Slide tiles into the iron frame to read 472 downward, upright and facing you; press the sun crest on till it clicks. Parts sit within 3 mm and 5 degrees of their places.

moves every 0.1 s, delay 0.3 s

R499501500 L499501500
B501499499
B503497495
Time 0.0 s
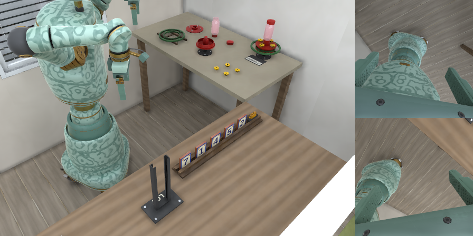C542 R451663469499600499502499400110e380612461 L452644582499600499502499400110e441605652

L500501500 B506494489
B509491483
B512488478
B515485473
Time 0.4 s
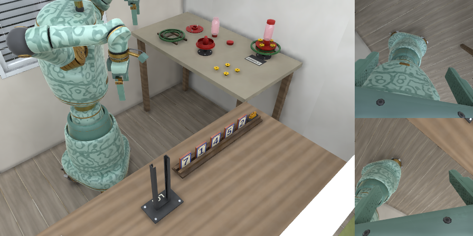C542 R451663467499600499501499400110e380612460 L452644580499600499501499400110e442605651

B517482469
B519480464
B521477460
B523475457
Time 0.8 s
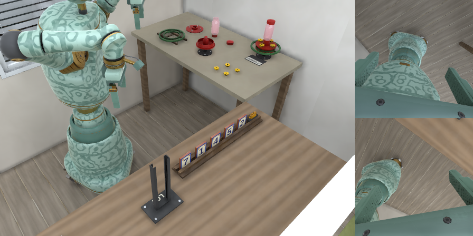C542 R448663456499600499494499400110e377612455 L458644569499600499494499400110e451605641

B525474454
R500501500 B526472451
B527471449
B528470448
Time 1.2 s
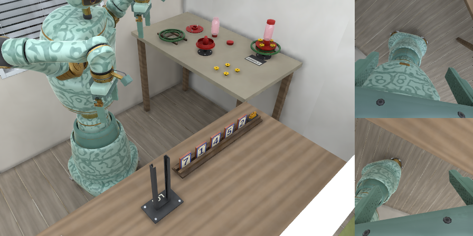C542 R441663436499600499482499402110e371612444 L465644547499600499482499402110e466605621

B528469447
B529469446
L499501500 B529470447
B528470448
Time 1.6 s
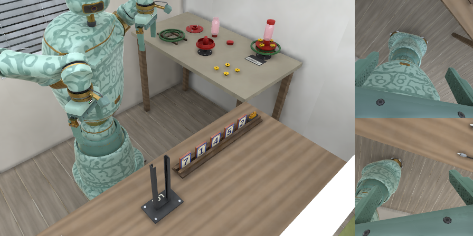C542 R430663413499600499467499406110e361612433 L470644519499600500467499406110e482605593

B527470449
B526472451
B524474453
B523475457
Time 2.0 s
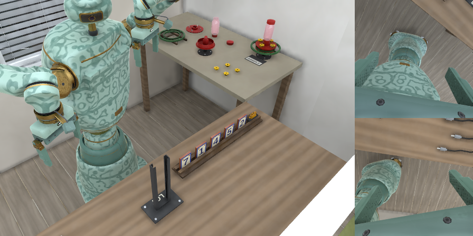C542 R414663392499600500452499412110e350612422 L471644490499600500452499412110e495605560

B521477460
B520480464
B517482468
B515485473
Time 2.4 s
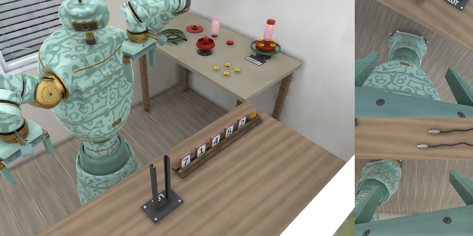C542 R398663376499600500441499419110e338612414 L468644465499600500441499419110e501605530

B512488479
B509491484
B506493489
B503497494
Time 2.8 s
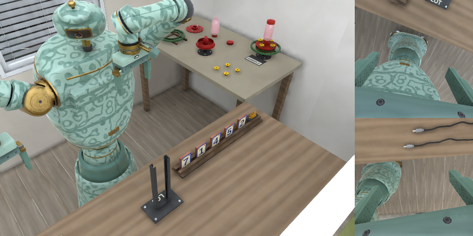C542 R386663366499600500434499425110e329612410 L464644449499600500434499425110e503605509

hold
hold
hold
hold
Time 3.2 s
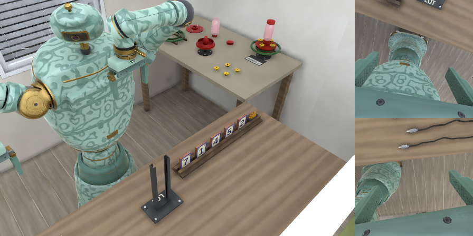C542 R382663363499600500431499427110e326612408 L462644444499600500432499427110e503605502

R500503500500500500483 L501502501500500500496
R505508502500499498500 L508504506500498500500
R511516504500498495464 L517507510500496500493
R515523505501498491500 L525510514500494500500
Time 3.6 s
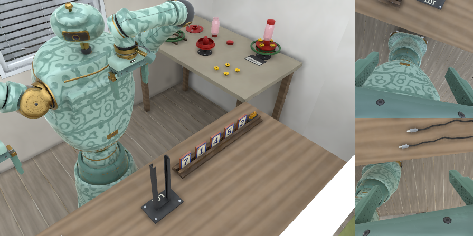C542 R382663363499600500432499427110e326612408 L462644444499600500432499427110e503605502

R519529505501497488471 L531513518500492500492
R521531506501496486500 L537515522500490500500
R522531507501496485473 L542517524500488500491
R522530506500496484500 L543517525501487500500
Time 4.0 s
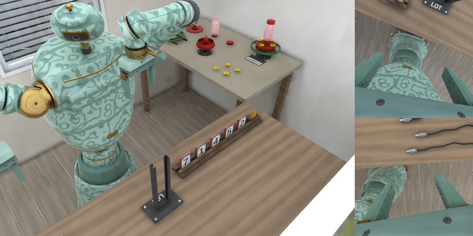C542 R388671365509600501434506425052e323617405 L471647449499600500437499422091e508607507

R522529506500495484491 L543518526501486500491
R521528506500495484500 L543518526500485499500
R520527506500496484500 L543518525500485499491
R520527506499496484500 L543518525501484499500
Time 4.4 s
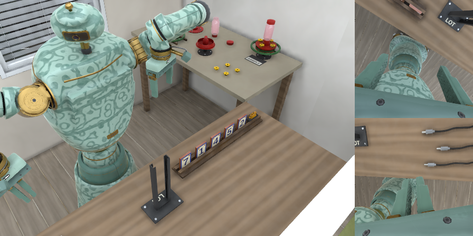C542 R397684367531595503442521421000e317633400 L489654459499600500452499412073e519613521

R520528505499496484500 L543519525501483500491
R520530505499497484500 L543520524500483500500
R521530506499497484500 L543520524500483499491
R519528505498498486500 L543521524501482499500
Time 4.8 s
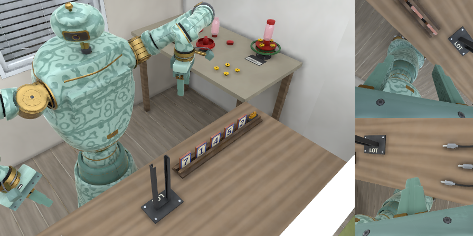C542 R407696370552585505454533417000e314641400 L507662469499600500474499403055e525621536

R517526504498498489500 L542522524501482499492
R513520504499499492500 L542523524501482499500
R509515503500499495500 L542524524500482499500
R504508502 L541525523500483499500
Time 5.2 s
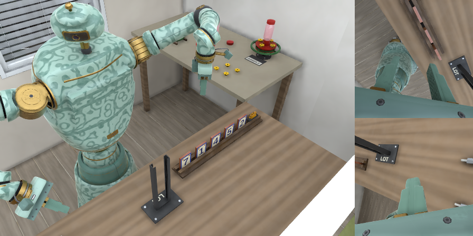C542 R415708372569572507466541415000e314647398 L526671479499600500500500400038e528629549

L541526523500484499500
L540528522500484499500
L539530522501484499500
L538532521501485499500
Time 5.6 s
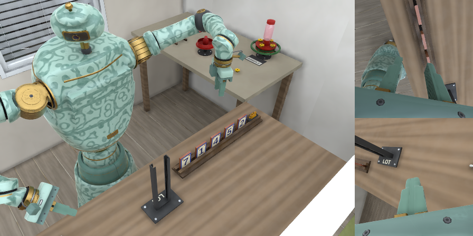C542 R419713373574567508470542414000e316651395 L544681489499600500525500403038e528637558

L536534520500485499500
R500501500 L533536518500486499500
L531539517500488499500
L526540514500489499500
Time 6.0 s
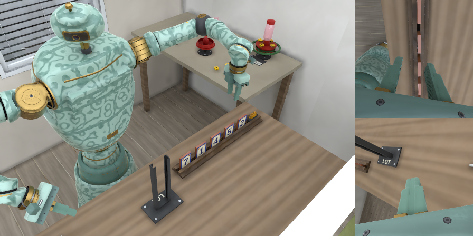C542 R419713373574567508470542414000e316651395 L560694498499600500547501412038e529644563

L520540511500491499500
L514536507500494499500
L508531504
L504523501e502504496
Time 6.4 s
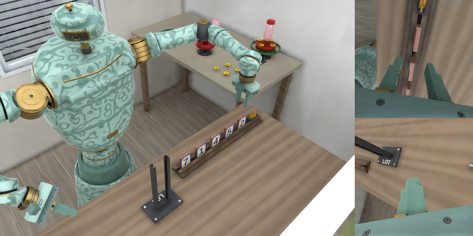C542 R419713373574567508470542414000e316651395 L572711505499600500562501422038e530650563

L502517500e501500497
L501509500e499501501
Le499502502
hold
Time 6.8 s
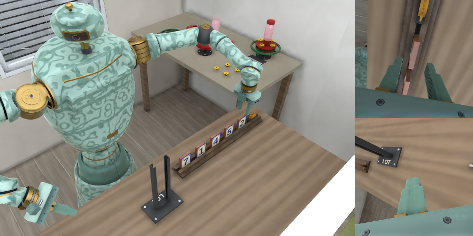C542 R419713373574567508470542414000e316651395 L576723507500600500565501424038e531655561

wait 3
R499502501
hold
hold
R500501500
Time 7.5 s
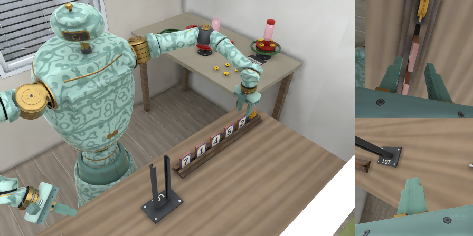C542 R419713373574567508470542414000e316651395 L576724507500600500565500424038e531655561

hold
R501501501 L500502501
R509502503 L499509501499499500500
R518504506 L499516502
R527506510 L499520502500499500500
R533506513500500499500 L500519501
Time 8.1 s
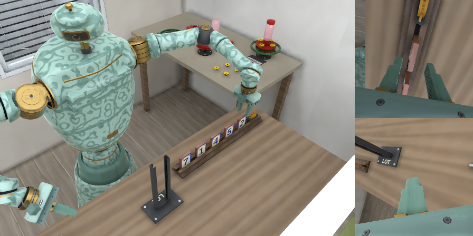C542 R419713373574567508470542414000e316651395 L576724507500600500565500424038e531655561

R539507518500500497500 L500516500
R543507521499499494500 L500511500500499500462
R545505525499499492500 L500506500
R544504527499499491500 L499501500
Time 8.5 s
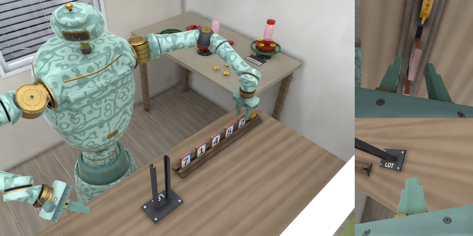C542 R430715377574567508470542414000e322657388 L576731507500600500566500425038e531658561

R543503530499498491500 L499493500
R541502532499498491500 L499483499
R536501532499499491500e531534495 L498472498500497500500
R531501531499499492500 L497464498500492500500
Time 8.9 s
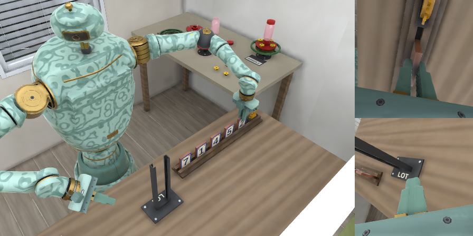C542 R449717387580559508476544413000e334671380 L576734507500600500567500425009e531659560

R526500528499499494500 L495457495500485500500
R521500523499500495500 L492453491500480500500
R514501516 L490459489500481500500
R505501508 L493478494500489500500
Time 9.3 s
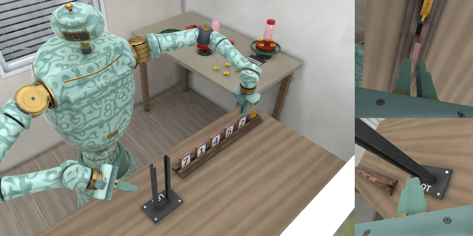C542 R466718400587549509484545412000e348686378 L575723506500600500570500429002e530655562

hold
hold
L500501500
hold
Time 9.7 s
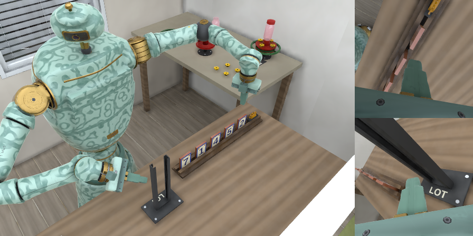C542 R472717407589545509486545412000e355695379 L572706503500600499585499448000e530650562

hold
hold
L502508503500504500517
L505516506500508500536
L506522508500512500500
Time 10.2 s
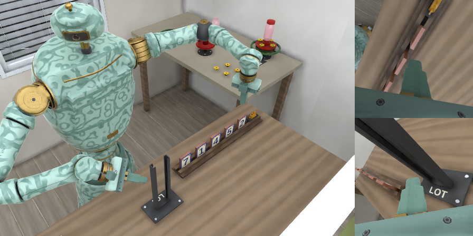C542 R472717407589545509486545412000e354695379 L572706503500600500586500448000e530650562

L506524508500515500500
L505525506500515500500
L504524505500514500500
L502521503500509500500
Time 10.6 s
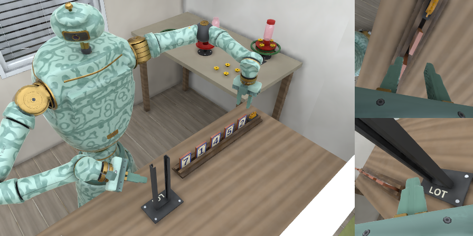C542 R472717407589545509486545412000e354695379 L574712505500600500579500439036e530652563

L501516502500504500500
L500508501
hold
hold
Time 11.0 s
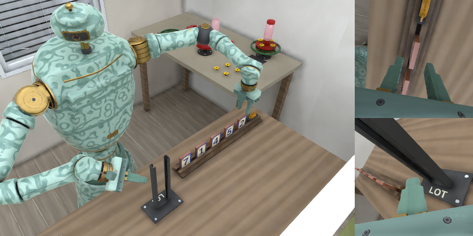C542 R472717407589545509486545412000e354695379 L575722507500600500566500425036e530655562

R503500504500500499500 L499509499
R506500506 L499517498500499500500
R505500505500500499500 L499520499500498500500
L499519500
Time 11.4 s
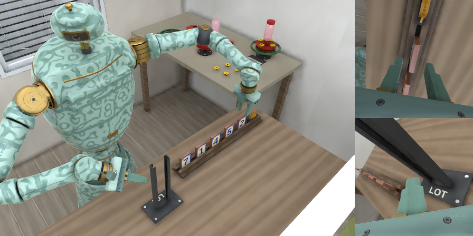C542 R472717407589545509486545412000e354695379 L576724507500600500566500424036e531656562

L499516501
R499501500 L500512500500500499464
hold
hold
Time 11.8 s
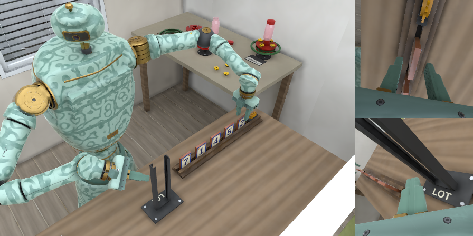C542 R474717409590544509487545412000e356697380 L575731507500600500567500426036e531659561

hold
L499499501
L499492500
L499483499500499500500
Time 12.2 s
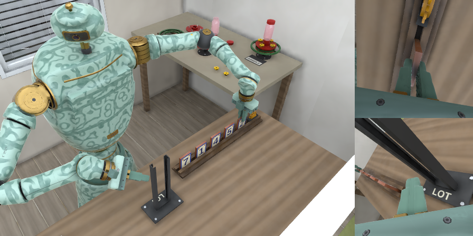C542 R474717409590544509487545412000e356697380 L575734507500600500567500426009e531660560

L498472498500496500500
L497464498500492500500
L495456495500485500500
L492452491500480500500
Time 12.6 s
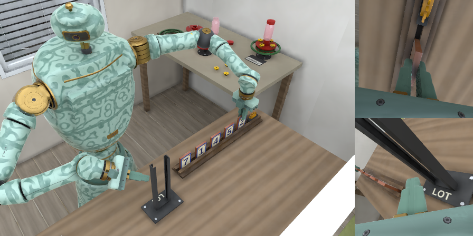C542 R474717409590544509487545412000e356697380 L575731507500600500567500426009e531658561

L488451486500477500500
L485452482500475500500e501480492
L482454479500472500500e500479488
L478457475500471500500
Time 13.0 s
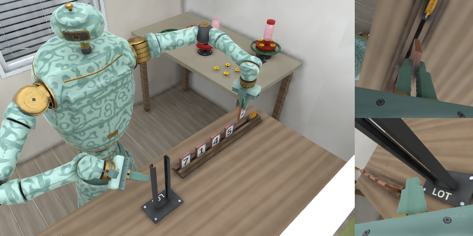C542 R474717409590544509487545412000e356697380 L573712504501600500581499441009e530653563

L475463472500470500500
L473466469500468500500
L470471467500467500500
L468474465499466500500
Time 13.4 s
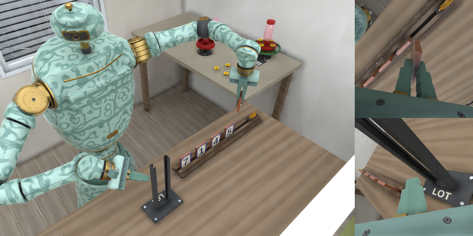C542 R474717409590544509487545412000e356697380 L565692496501600500598499478009e530645559

L467478463499466500500
L467481462500465500500
L466485461500464500500
L465488461499464500500
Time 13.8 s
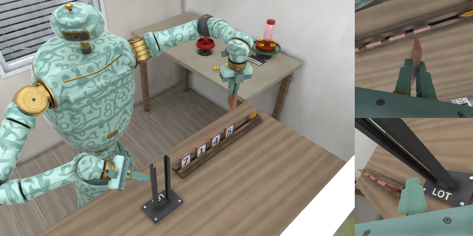C542 R474717409590544509487545412000e356697380 L553679481501600500596499527009e531639549

L464491460499465500500
L464492460499465500500
L465494460499465499500
L464496460499465499500
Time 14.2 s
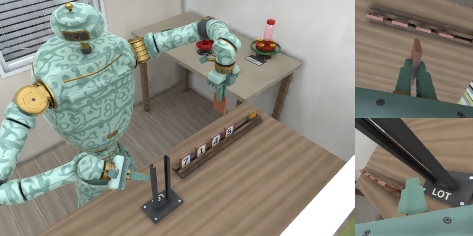C542 R474717409590544509487545412000e356697380 L538671465500600500570499572009e532635534

L464498459499466500500
L464499459499468500500
L463500460499469500500
L464501460499470499500
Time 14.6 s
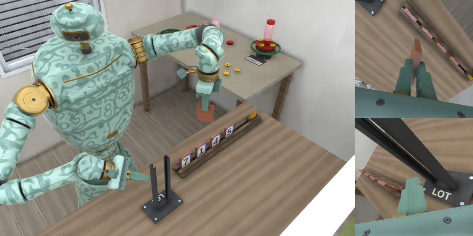C542 R474717409590544509487545412000e356697380 L522668447501600500525499597009e529634516

L464502460499471500500
L464502460499473500500
L466502462499476499500
L469502465499479499500
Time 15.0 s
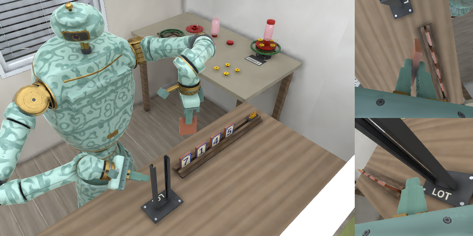C542 R474717409590544509487545412000e356697380 L507668429500600501478500598009e521635496

L474501470499484500500
L479501475499488500500
L485501481499493499500
L489501487499497499500
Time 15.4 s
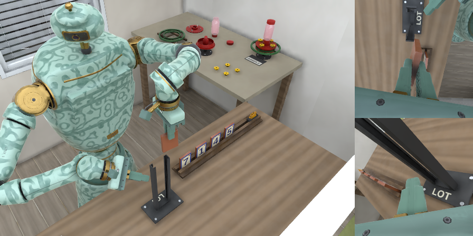C542 R474717409590544509487545412000e356697380 L492668413500600501445499583009e507635480

L494500494
hold
hold
hold
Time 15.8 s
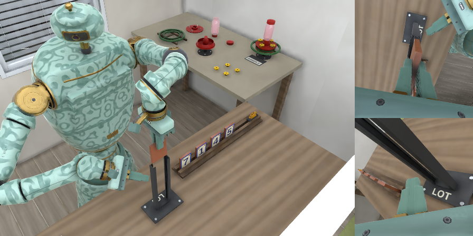C542 R474717409590544509487545412000e356697380 L484669404500600501435500576009e497635472

hold
hold
L500501501
hold
hold
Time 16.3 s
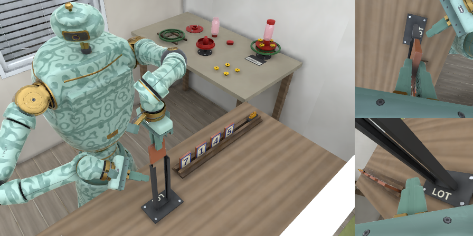C542 R474717409590544509487545412000e356697380 L484669404500600500435500576009e497635471

hold
L501502502500500501500
L503503503499499502500
L503504503499499502500
L503506503500499502500
L501509502
L500512501
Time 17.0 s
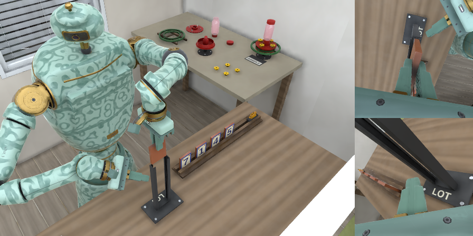C542 R474717409590544509487545412000e356697380 L484669404499600500435499576009e498636472

L499516501
L499520501
L499525501
R500500501 L499529501e506523498
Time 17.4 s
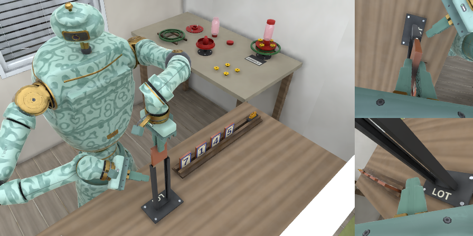C542 R474717409590544509487545412000e356697380 L485673405497600500434498575009e500639473

R505499502 L499533501e506525499
R511497504 L499534501
R515495505 L499532501
R516494505500499500500 L499528501
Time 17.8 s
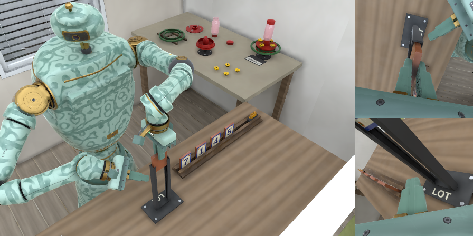C542 R474717409590544509487545412000e356697380 L485683405498600500434499575009e503647473

R516494504 L499524501
R515495502 L499521501
R512497500 L499517501
R508498497 L499512501
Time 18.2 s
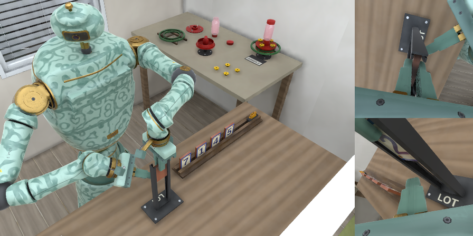C542 R480715410589544509487545412000e363699379 L485696405498600500434499575009e505656473

R506499495 L499507501
R504501495 L499503501500501501500
R503500497
R502500497
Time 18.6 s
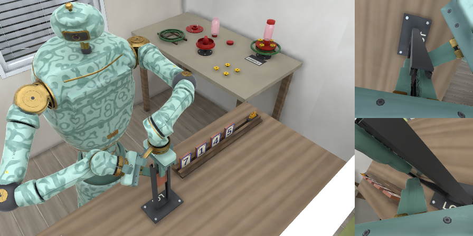C542 R485713410589544510487545412000e369699379 L485704405498600500434499575009e506661473

hold
hold
L498501501501500500513
hold
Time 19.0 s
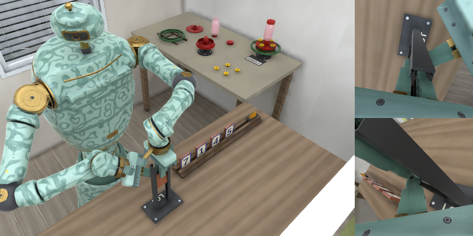C542 R486713409589544510488546412000e370698379 L486704405498600499434499575009e506661473

L498501501500500501500
hold
R502505498 L501495500
R501514498 L501484500
R501525498499501500500 L500473500
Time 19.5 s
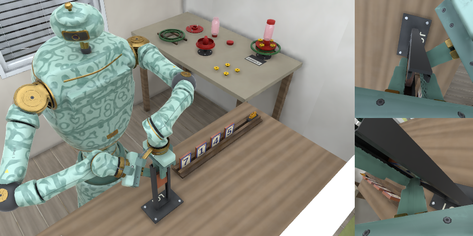C542 R486713409589544511488546412000e370698379 L485704405498600500434499575022e506661473

R501532498 L500464500
R501535498 L503459505
R501535497 L507458514
R501533497 L514467526501500500507
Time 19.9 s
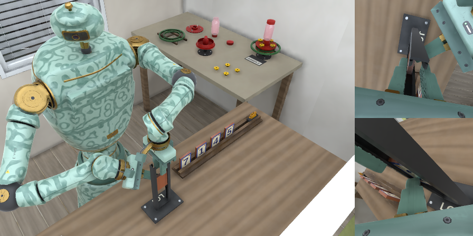C542 R486718410589544510488545412000e369701380 L485698405497600500434498575022e506657473

R501530497 L520482538
R501526498 L523495546500500500508
R501521498 L524502548e534506540
R501517498 L523508548501500500500e530511541
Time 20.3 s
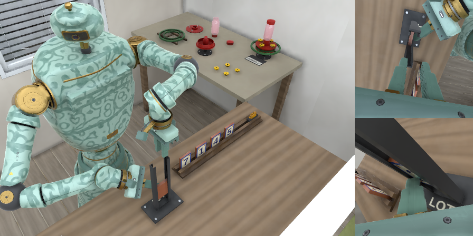C542 R486732410589544510488545412000e367707384 L488680411497600500434499575027e509645478

R501513497 L522516546
R496506499 L520527541
R488499501 L517537533501500500500
R479488502 L512545525
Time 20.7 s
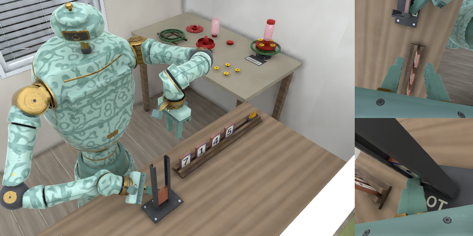C542 R486740410589544510488545412000e367710387 L498679431498600499434500576035e524648495

R473476501 L507550518
R471467498e474474486 L504551512
R469462496 L502550507500500499500
R471459488500500500511 L501544504
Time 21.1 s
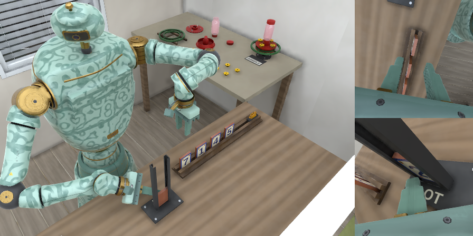C542 R481739410589544509487545412000e362709387 L506694445499600499434500575035e532658510

R475458478 L500537502
R482462469500499500522 L500529501500501500500
R489466461 L499522501
R494470455500500500510 L499514500
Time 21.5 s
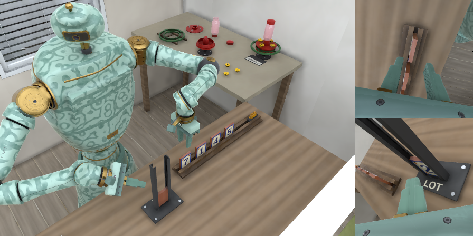C542 R468723407589544509487545412000e350696382 L507714448499600499434500575035e532671515

R497473451 L500506500
R500477451500500499504
R502480453
R502483457
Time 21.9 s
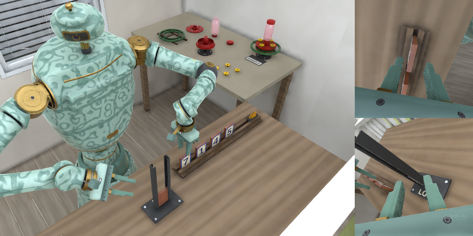C542 R463708391589545509487545411032e342677377 L507724449499600500435500576035e531677516

R502486464
R502489472
R502492480
R501496488
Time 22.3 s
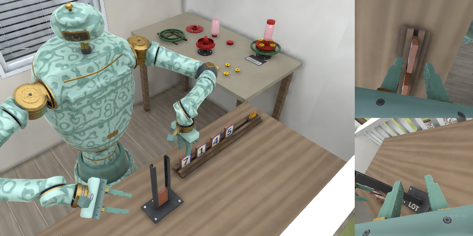C542 R463699371589544510487545411036e342672376 L507724449499600500435500576035e531677516

R500499495
hold
hold
L501508500500499500500
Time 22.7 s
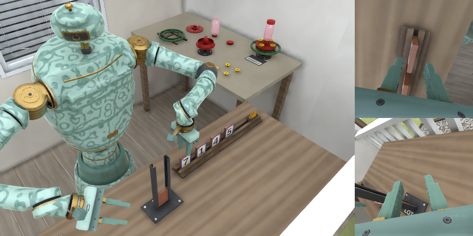C542 R464695361589544510488545411036e345672375 L507724449499600500435500576035e531677516

L502516499501498499500
L501519499
L501517500500499500500
L500514501
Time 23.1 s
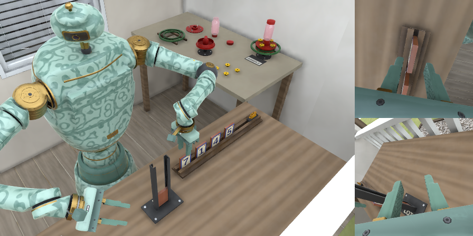C542 R464695361589544510488545411036e345672375 L507725448499600500434500576035e531678516

L500511501500500500465
hold
hold
L500501500
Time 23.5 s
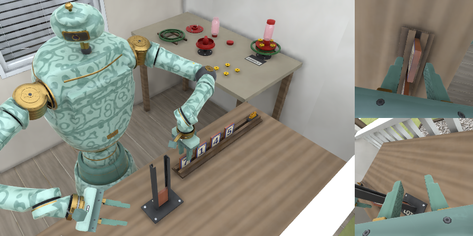C542 R464695361589544510487545411036e345672375 L508732448500600500433500574035e530681516

L500500500
L499492500
L499483500
L500477500500504500500
L499475500500510500500
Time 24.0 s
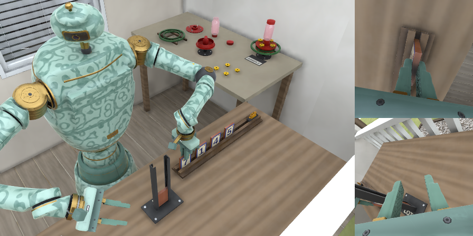C542 R464695361589544510487545411036e345672375 L508733448500600501433499575009e530682516

L499472498500517500500
L499469497500523500500
L498465496500531500500
L497463496500536500500
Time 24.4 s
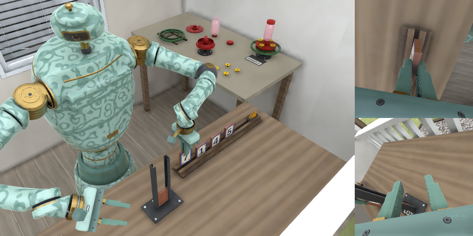C542 R464695361589544510487545411036e345672375 L508724448500600500439500579009e531676516

L497464495501538500500
L496466493501539500500
L496467492500539500500
L495469491500540500500
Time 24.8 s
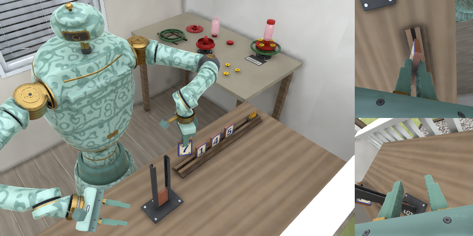C542 R464695361589544510487545411036e345672375 L507709446500600500478500598009e533664513

L495470490500540500500
L494472488500539500500
L493473486500539500500e490478486
L492475485500540500500
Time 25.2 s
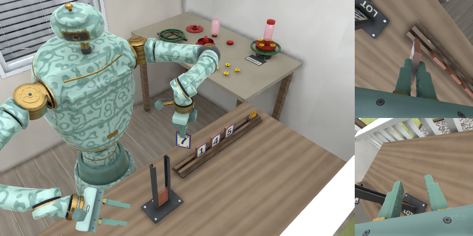C542 R464695361589544510487545411036e345672375 L505694443500600500537500593009e531650509

L491476483500540500500
L490477481500540500500
L489479479500540500500
L488481476500540500500
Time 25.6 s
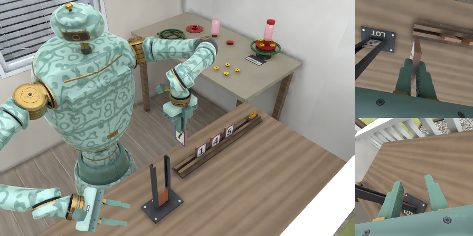C542 R464695361589544510487545411036e345672375 L502683437500600500582500557009e527640504

L486483473500539500500
L485486471500539500500
L484490470500538500500
L483493469500536500500
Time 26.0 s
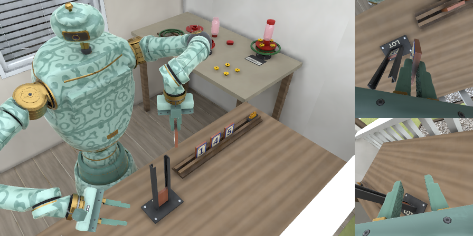C542 R464695361589544510487545411036e345672375 L497673428500600500600500500009e519631495

L484495470500531500500
L486498473499525499500
L489500479499517500500
L492500486500509500500
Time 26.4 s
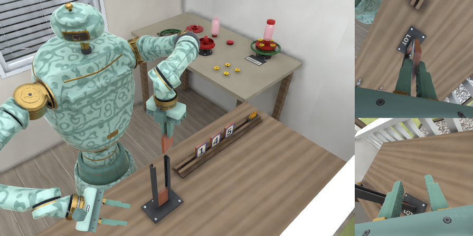C542 R464695361589544510487545411036e345672375 L490668414500600501585501447009e506626483

L496501493500504500500
hold
hold
L500500501
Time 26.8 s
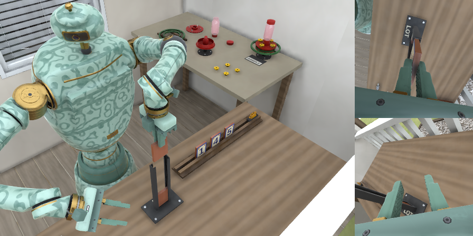C542 R464695361589544510487545411036e345672375 L485667405500600501567501426009e495626475

hold
L500504501499500501500
L500508502498500501500
L500511503498500501500
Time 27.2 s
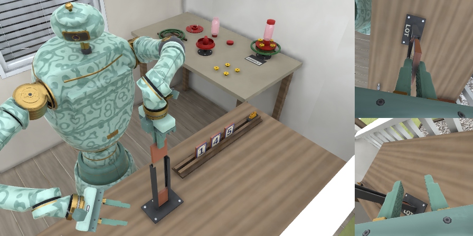C542 R464695361589544510487545411036e345672375 L485667404500600500566500425009e495626474

L499513502
L499516501
L499519500
L500523501
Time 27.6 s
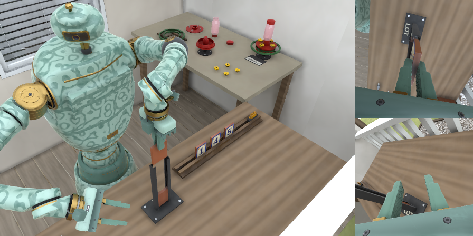C542 R464695361589544510487545411036e345672375 L485670405499600498566499425009e498628476

L500527501
L500530501
L499532501
L499532501500501500500e507521497
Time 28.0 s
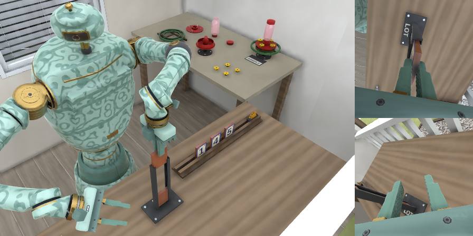C542 R464695361589544510487545411036e345672375 L485678405499600498566499425009e501632476

L499531501
L499528501500500501500
L500525501
L500521501
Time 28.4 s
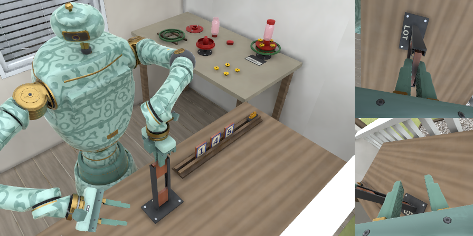C542 R464695361589544510487545411036e345672375 L485691405499600498566499425009e505640475

L499518501
L499515501
L499512501
hold
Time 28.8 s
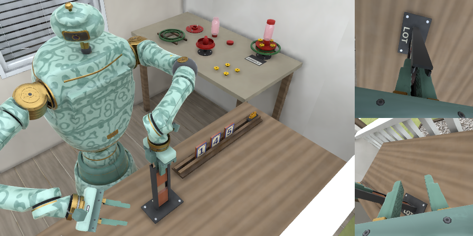C542 R464695361589544510487545411036e345672375 L485702405498600498566500425009e507647475

L499502501
hold
hold
L499501501500500500513
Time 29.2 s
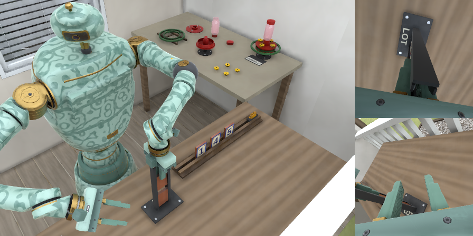C542 R464695361589544510487545411036e345672375 L485707405498600498566500425009e507650475

hold
hold
hold
L500494500
L500484500
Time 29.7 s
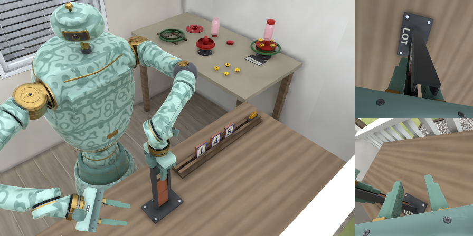C542 R464695361589544510487545411036e345672375 L485707405498600498566500425022e507650475

L500472501
L500463501
L504459505
L510458513
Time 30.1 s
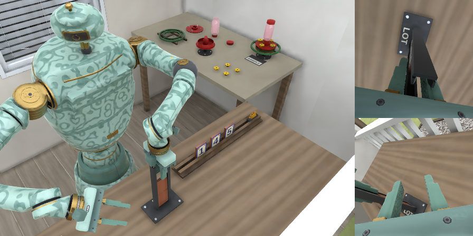C542 R464695361589544510487545411036e345672375 L485704405498600498566500425022e507648475

L518467525500500500505
L526482535
L531494541501500500505
L533500543
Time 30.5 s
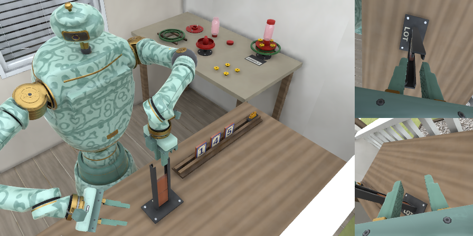C542 R464695361589544510488545411036e345672375 L487686407498600498566499425022e507637478

L532501544501500500504
L532502544e524502542
L533502544e521504543
L533503544502500500500
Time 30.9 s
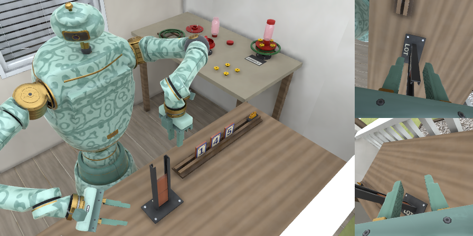C542 R464695361589544510488545411036e345672375 L500681423499600498566499425032e519633494

L533504543
L532507543
L532511542
L531517541
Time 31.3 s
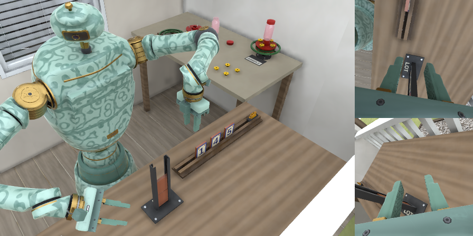C542 R464695361589544510488545411036e345672375 L514681442499600498566499425036e528634513

L529523539501501500500
L527529536
L523536531
L519542526
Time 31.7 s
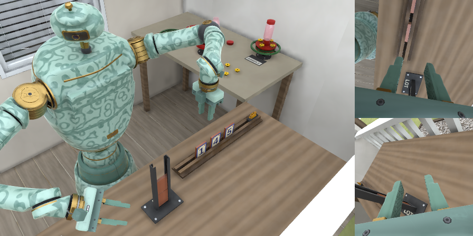C542 R464695361589544510488545411036e345672375 L528685459499600498566499425036e532638532

L514545520
L510546514
L506542509
L503536505
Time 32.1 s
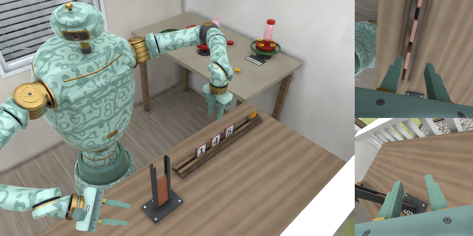C542 R464695361589544510488545411036e345672375 L538700473499600499565500424036e534646545

L501529503
L500521502500500499500
L500513501
L500506500
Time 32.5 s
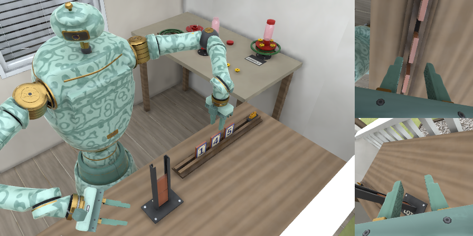C542 R464695361589544510487545411036e345672375 L542718477499600500565500424036e534654548

hold
hold
hold
hold
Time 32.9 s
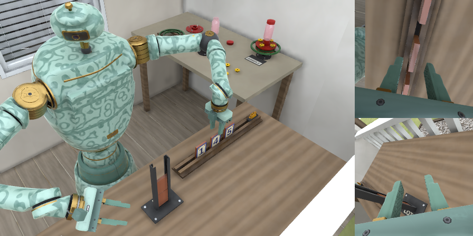C542 R464695361589544510487545411036e345672375 L542724478500600500565500424036e534657548

hold
hold
L499500500
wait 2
L500501500
L500502500
L500509501
L500516501
L500519501501499501500
L499519501
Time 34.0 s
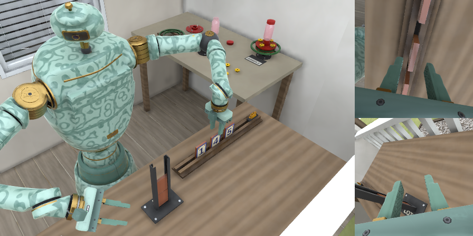C542 R464695361589544510487545411036e345672375 L542724477500600500565500424036e534657548

L499516501500500500500
L500512501499500499464
L500507501
L499503500500500500500
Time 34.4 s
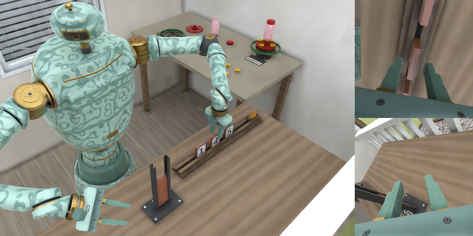C542 R464695361589544510487545411036e345672375 L542731477499600501566501425036e535660547

hold
L499500500
L500492500
L500482500
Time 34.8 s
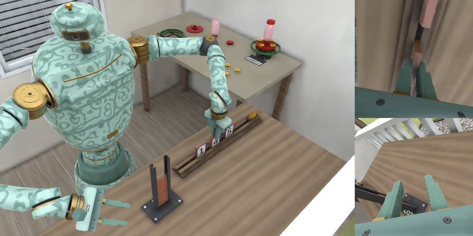C542 R464695361589544510487545411036e345672375 L542734478500600500566500425009e535661547

L500473501500497500500
L500466500500492500500
L500458500500484500500
L500453500501478500500
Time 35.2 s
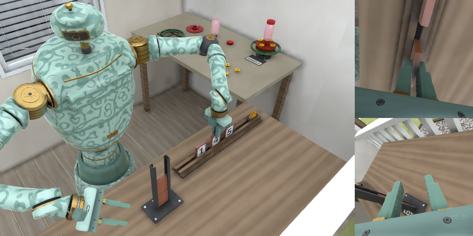C542 R464695361589544510487545411036e345672375 L542731478500600500566500425009e535660547

L500449500500472500500
L500446499500468500500
L499446498500466500500
L497446496501464500500
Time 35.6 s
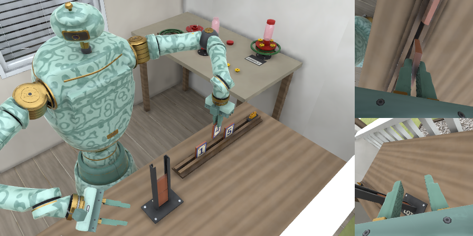C542 R464695361589544510487545411036e345672375 L542713478500600500581500441009e534653549

L493448491501462499500
L488452484500461499500
L482459476500461499500
L477467471500460500500
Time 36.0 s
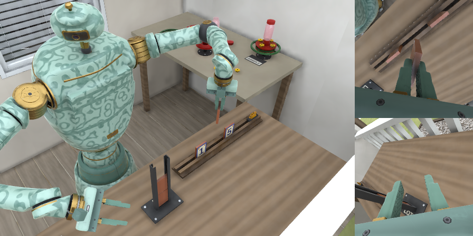C542 R464695361589544510487545411036e345672375 L541689477499600500599501488009e533644548

L473477466500460500500
L471486462500460499500
L469494460500460499500
L468498460499460499500
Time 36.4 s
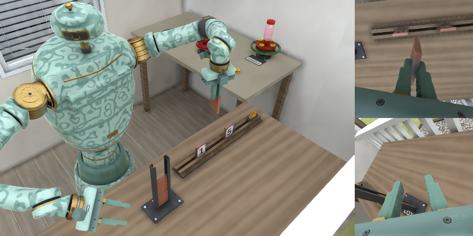C542 R464695361589544510487545411036e345672375 L534671467500600500589500545009e532635537

L468501460499461499500
L468502459499460500500
L467503457499461500500
L466503457499462499500
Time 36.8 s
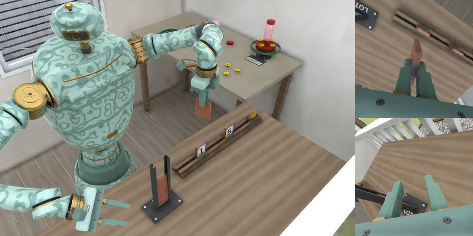C542 R464695361589544510487545411036e345672375 L521666450500600501548499588009e529633518

L466503457499463499500
L466502457498465499500
L468502459498469499500
L470502462499473500500
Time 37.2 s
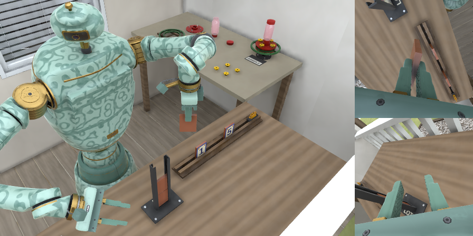C542 R464695361589544510487545411036e345672375 L507667432500600501492499600009e522635498

L474502467499479500500
L479502473499484499500
L485501480499490499500
L491500486499496500500
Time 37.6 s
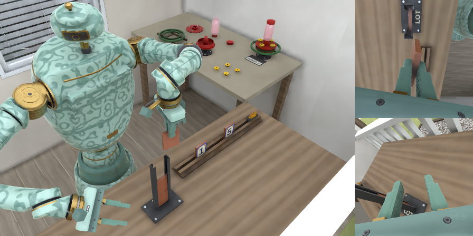C542 R464695361589544510487545411036e345672375 L492668414499600501447499585009e509636480

L496500493499499500500
hold
hold
hold
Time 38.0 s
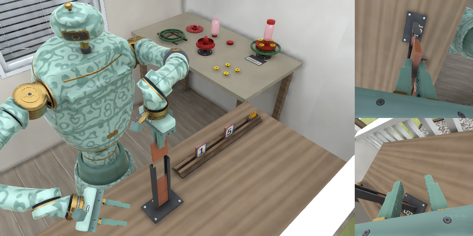C542 R464695361589544510487545411036e345672375 L485668405499600501434499575009e498636472

hold
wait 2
L499501502
hold
hold
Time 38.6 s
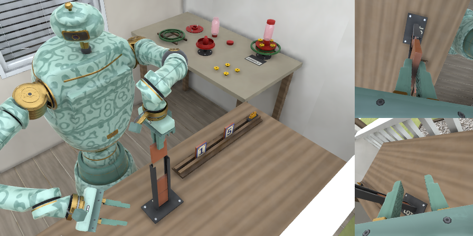C542 R464695361589544510487545411036e345672375 L485668404500600500434500575009e497636472

hold
L501504501500500501500
L502507501500499502500
L501510501
L500513501
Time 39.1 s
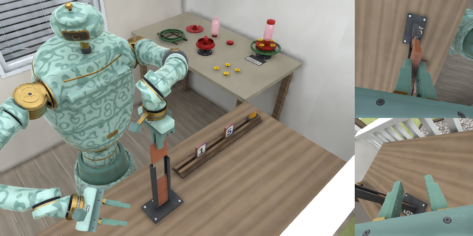C542 R464695361589544510487545411036e345672375 L485668404500600500434500575009e498636472

L499517501
L499520501
L500524501
L500526501
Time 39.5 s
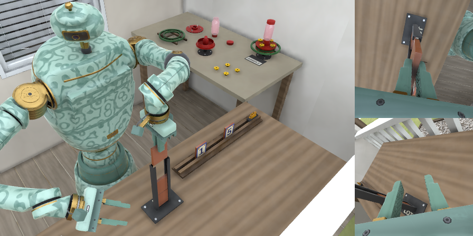C542 R464695361589544510487545411036e345672375 L485672404498600500433498575009e500639472

L500526501
L499525500500501500500
L499523500
L499520501
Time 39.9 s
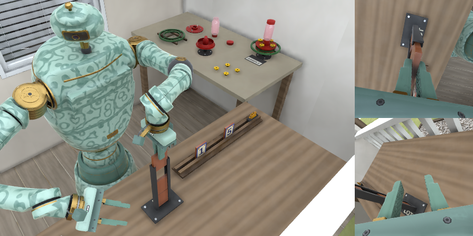C542 R464695361589544510487545411036e345672375 L485682405498600500433498575009e503646472

L500515501
L500512501
L500507501
hold
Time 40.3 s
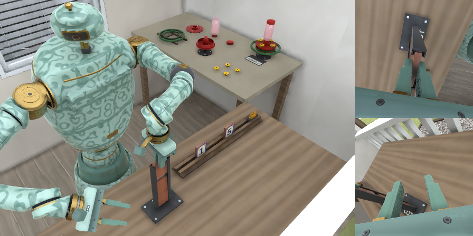C542 R464695361589544510487545411036e345672375 L485692404498600501434498575009e504653472

hold
L499500501500500500513
hold
hold
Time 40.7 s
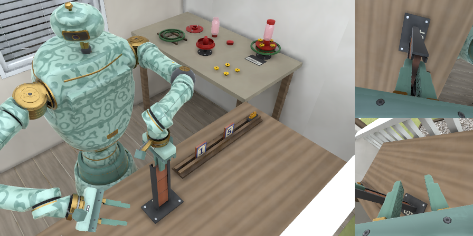C542 R464695361589544510487545411036e345672375 L485695405498600501434498575009e505655473

hold
L500499500
L501490501
L502479503
L508472510
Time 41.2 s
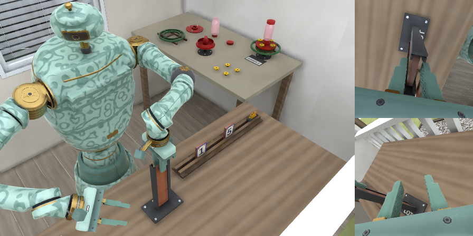C542 R464695361589544510487545411036e345672375 L485695405498600501434498575022e505655473

L515472518500500500505
L524481528
L532492536500500500505e532499532
L535499540
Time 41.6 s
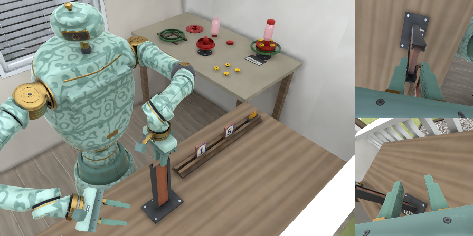C542 R464695361589544510488545411036e345672375 L487687406498600500434498575022e506650474

L535501540501500500505
L535501540
L535501541501500500504
L536501541
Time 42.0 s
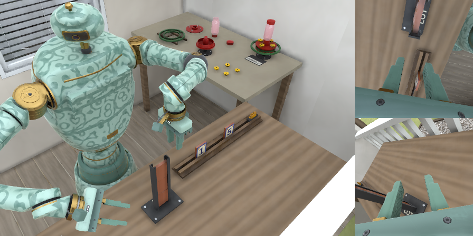C542 R464695361589544510487545412036e345672375 L499681420498600500434499575032e518648487

L536501540
L535502540
L535502540
L535501540
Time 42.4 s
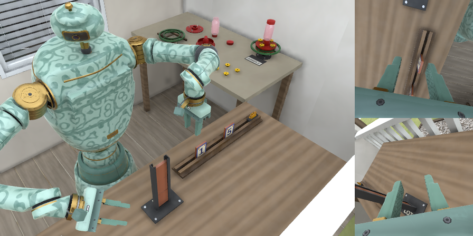C542 R464695361589544510488545411036e345672375 L515681437499600500434499575041e529648505

L535501540
L535501540
L535501540
L535503540
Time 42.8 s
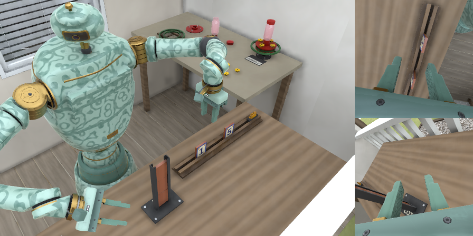C542 R464695361589544510488545411036e345672375 L530682454499600500434499575041e534648523

L535504540
L535505539
L535506539
L535509539
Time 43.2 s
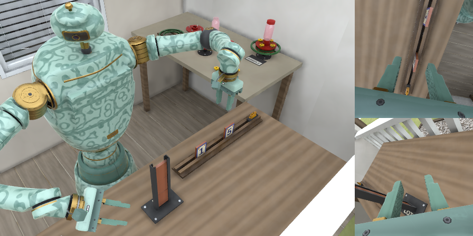C542 R464695361589544510488545411036e345672375 L546682471499600500434499575041e535648539

L534512539
L533515538
L533518537
L532521536
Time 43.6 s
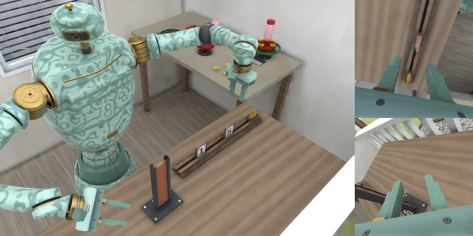C542 R464695361589544510488545411036e345672375 L561685488499600500434499575041e533649551

L531525535500501499500
L528530532
L526535529
L522540525
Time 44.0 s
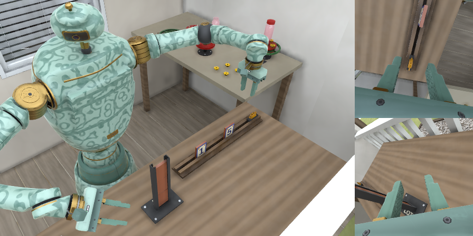C542 R464695361589544510487545411036e345672375 L576692504499600500434499575041e531652559

L519544521
L514545516
L509543510
L505538505
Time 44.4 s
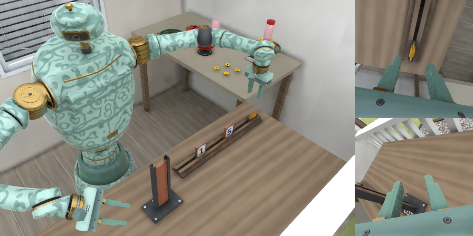C542 R464695361589544510487545411036e345672375 L587706517499600500435499576041e531657561

L502532503
L501524501
L500516500
L500509500
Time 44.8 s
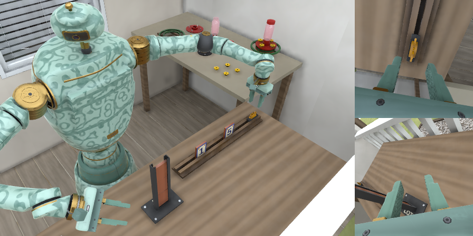C542 R464695361589544510487545411036e345672375 L592724522499600500435499576041e531664560

hold
hold
hold
L500509501
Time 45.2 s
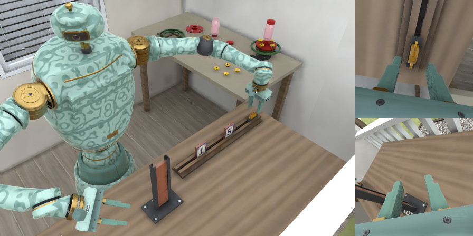C542 R464695361589544510487545411036e345672375 L593732522500600500434500576041e531667559

L500517500500499500500
L500521500
L500520500500499499500
L499516500
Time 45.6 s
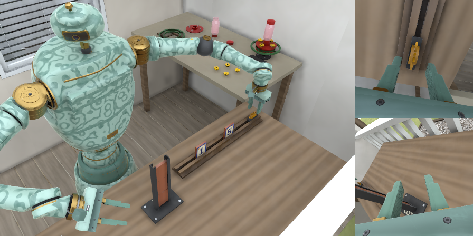C542 R464695361589544510487545411036e345672375 L593734522500600500434500575041e531667559

L499511500500500500460
L500506500
hold
hold
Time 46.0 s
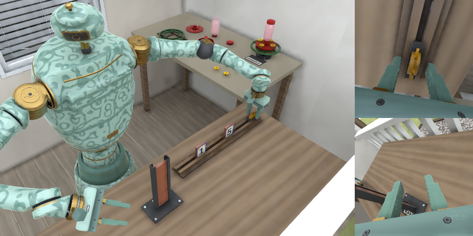C542 R464695361589544510487545411036e345672375 L593742522500600500433500575041e531671557

L500500501
L499493500
L499483499
L498472499500503500500
L497464497500507500500
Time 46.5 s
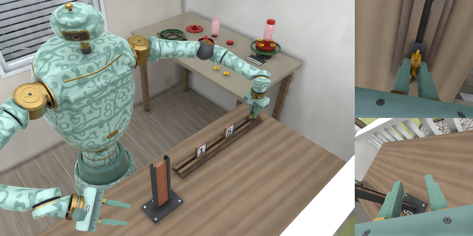C542 R464695361589544510487545411036e345672375 L593742522500600500434500575013e532671557

L494458494500513500500
L491454491500517500500
L487453487500520501500
L484454483500522501500
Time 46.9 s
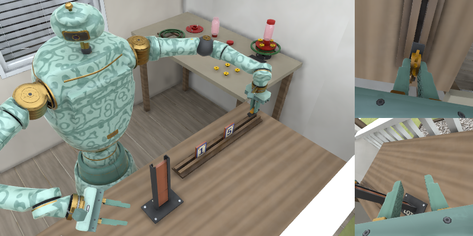C542 R464695361589544510487545411036e345672375 L592731522500600500437500578013e531667559

L480457478500524500500
L477460475500525500500
L474464472500526501500
L472468469501527501500
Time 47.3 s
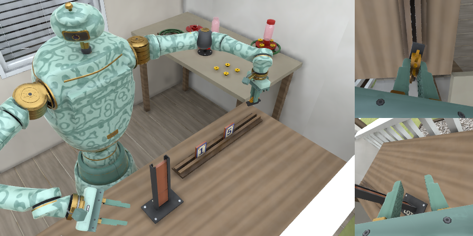C542 R464695361589544510487545411036e345672375 L587711516500600500462500593013e531659562

L470472466501528501500
L468475464500529501500
L467479464500530501500
L467482464500530500500
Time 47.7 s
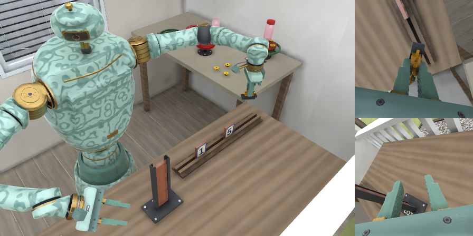C542 R464695361589544510487545411036e345672375 L576695504501600500500500600013e531653560

L466485462500530501500
L465488461500531501500
L465490462500531501500
L464491462499531500500
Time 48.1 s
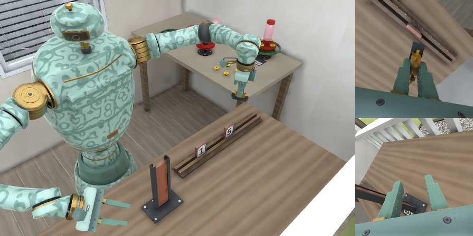C542 R464695361589544510487545411036e345672375 L562685489501600501543499590013e533647552

L464493461499531500500
L464496461500531501500
L464497461500531501500
L465498461500530500500
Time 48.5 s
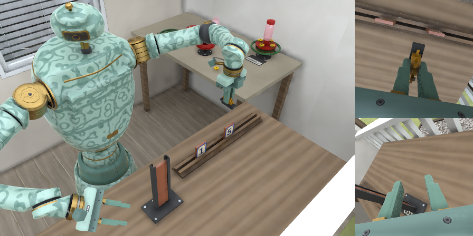C542 R464695361589544510487545411036e345672375 L547680472500600500580499561013e533642541

L465499461499529500500
L464500461499529501500
L464500461500528501500
L464501460500527500500
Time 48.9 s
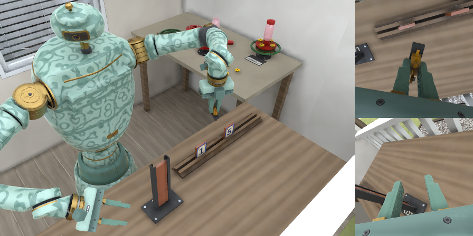C542 R464695361589544510487545411036e345672375 L531678455501600501598499518013e532639525

L464501460499526500500
L465501461499525500500
L465500461500524500500
L465500461500523500500
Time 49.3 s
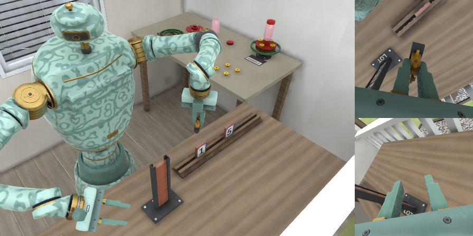C542 R464695361589544510487545411036e345672375 L516678438500600501597500476013e527636508

L467501463499520500500
L470501466499517500500
L475500471499513500500
L479500477499510500500
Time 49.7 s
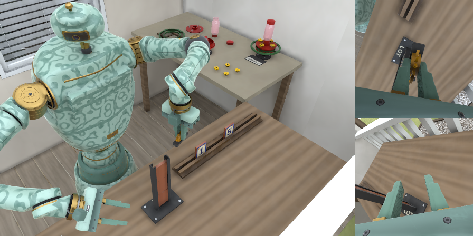C542 R464695361589544510487545411036e345672375 L500678421500600501582501442013e516634490

L484500483
L489500488
L495501494
L499501499
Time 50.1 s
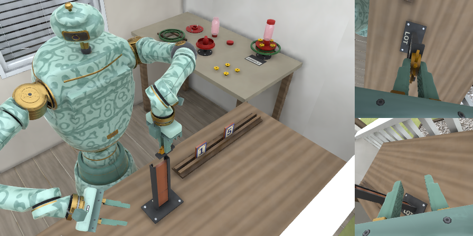C542 R464695361589544510487545411036e345672375 L488678408500600501567501426013e504633478

hold
L500500501500501500500
hold
hold
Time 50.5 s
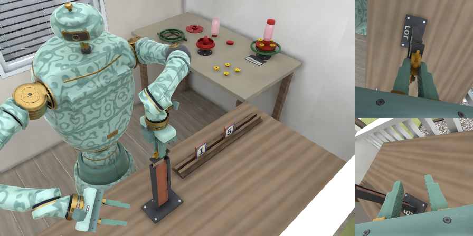C542 R464695361589544510487545411036e345672375 L485678405500600500567500425013e500633475

L499504500499500501500
L498507500
L499510501
L499512501500500501500
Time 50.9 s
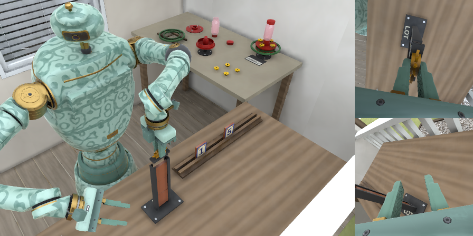C542 R464695361589544510487545411036e345672375 L485678405500600500566500425013e500633475

L499512501
L500511500
L500511501
L500510501
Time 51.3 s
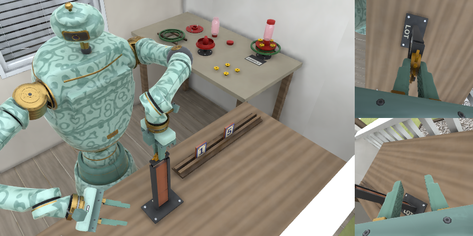C542 R464695361589544510487545411036e345672375 L485682405498600499566501425013e502636475

L500512501
L500515501
hold
hold
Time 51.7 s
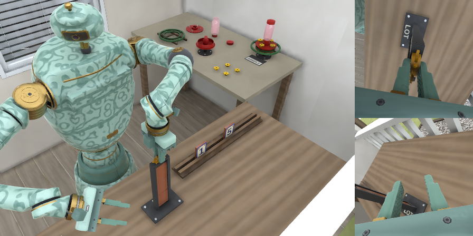C542 R464695361589544510488545411036e345672375 L485684404498600499566500425013e503637475

L500510501
L499505501
L500502501
L500500501
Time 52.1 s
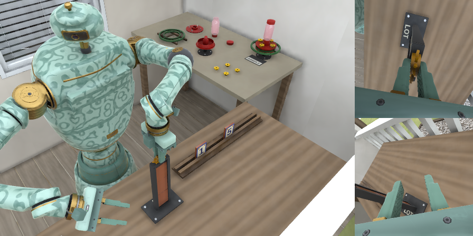C542 R464695361589544510487545411036e345672375 L485684404498600499566500425013e503638475

L500499501
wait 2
L500500501500500500523
L500499501
L499491501
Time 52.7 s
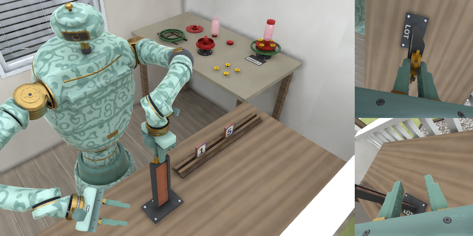C542 R464695361589544510487545411036e345672375 L485684404498600499566501425013e503637475

L499481501e494491499
L499471503
L500465506500499500500
L499464518
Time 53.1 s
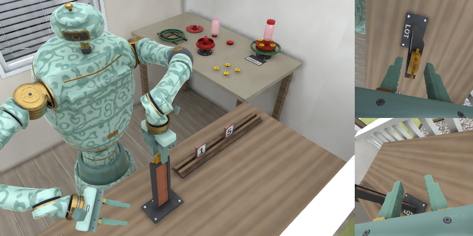C542 R464695361589544510487545411036e345672375 L485681405498600499566501425036e502636475

L499469530
L499479535
L499488534
L499494528
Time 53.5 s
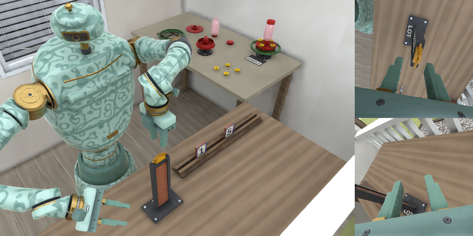C542 R464695361589544510488545411036e345672375 L485666410498600499566500425036e501628478

L498496521
L499499511
L499501504
hold
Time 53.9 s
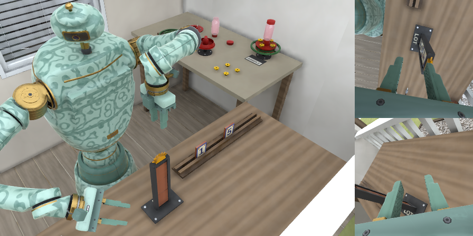C542 R464695361589544510488545411036e345672375 L485660422499600498566500425036e509624488

hold
hold
hold
hold
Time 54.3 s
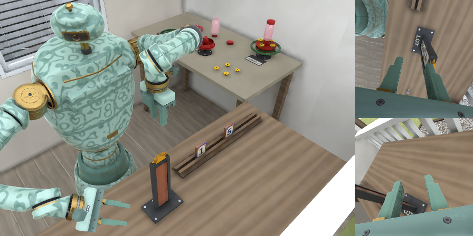C542 R464695361589544510487545411036e345672375 L484660424498600499566500425036e510623490

hold
hold
hold
hold
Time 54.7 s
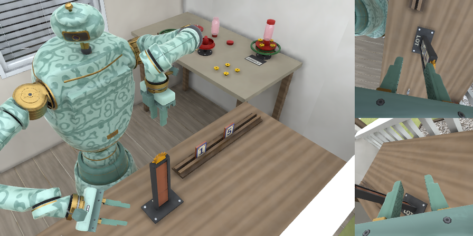C542 R464695361589544510487545411036e345672375 L484660424498600499566500425036e510623490

done
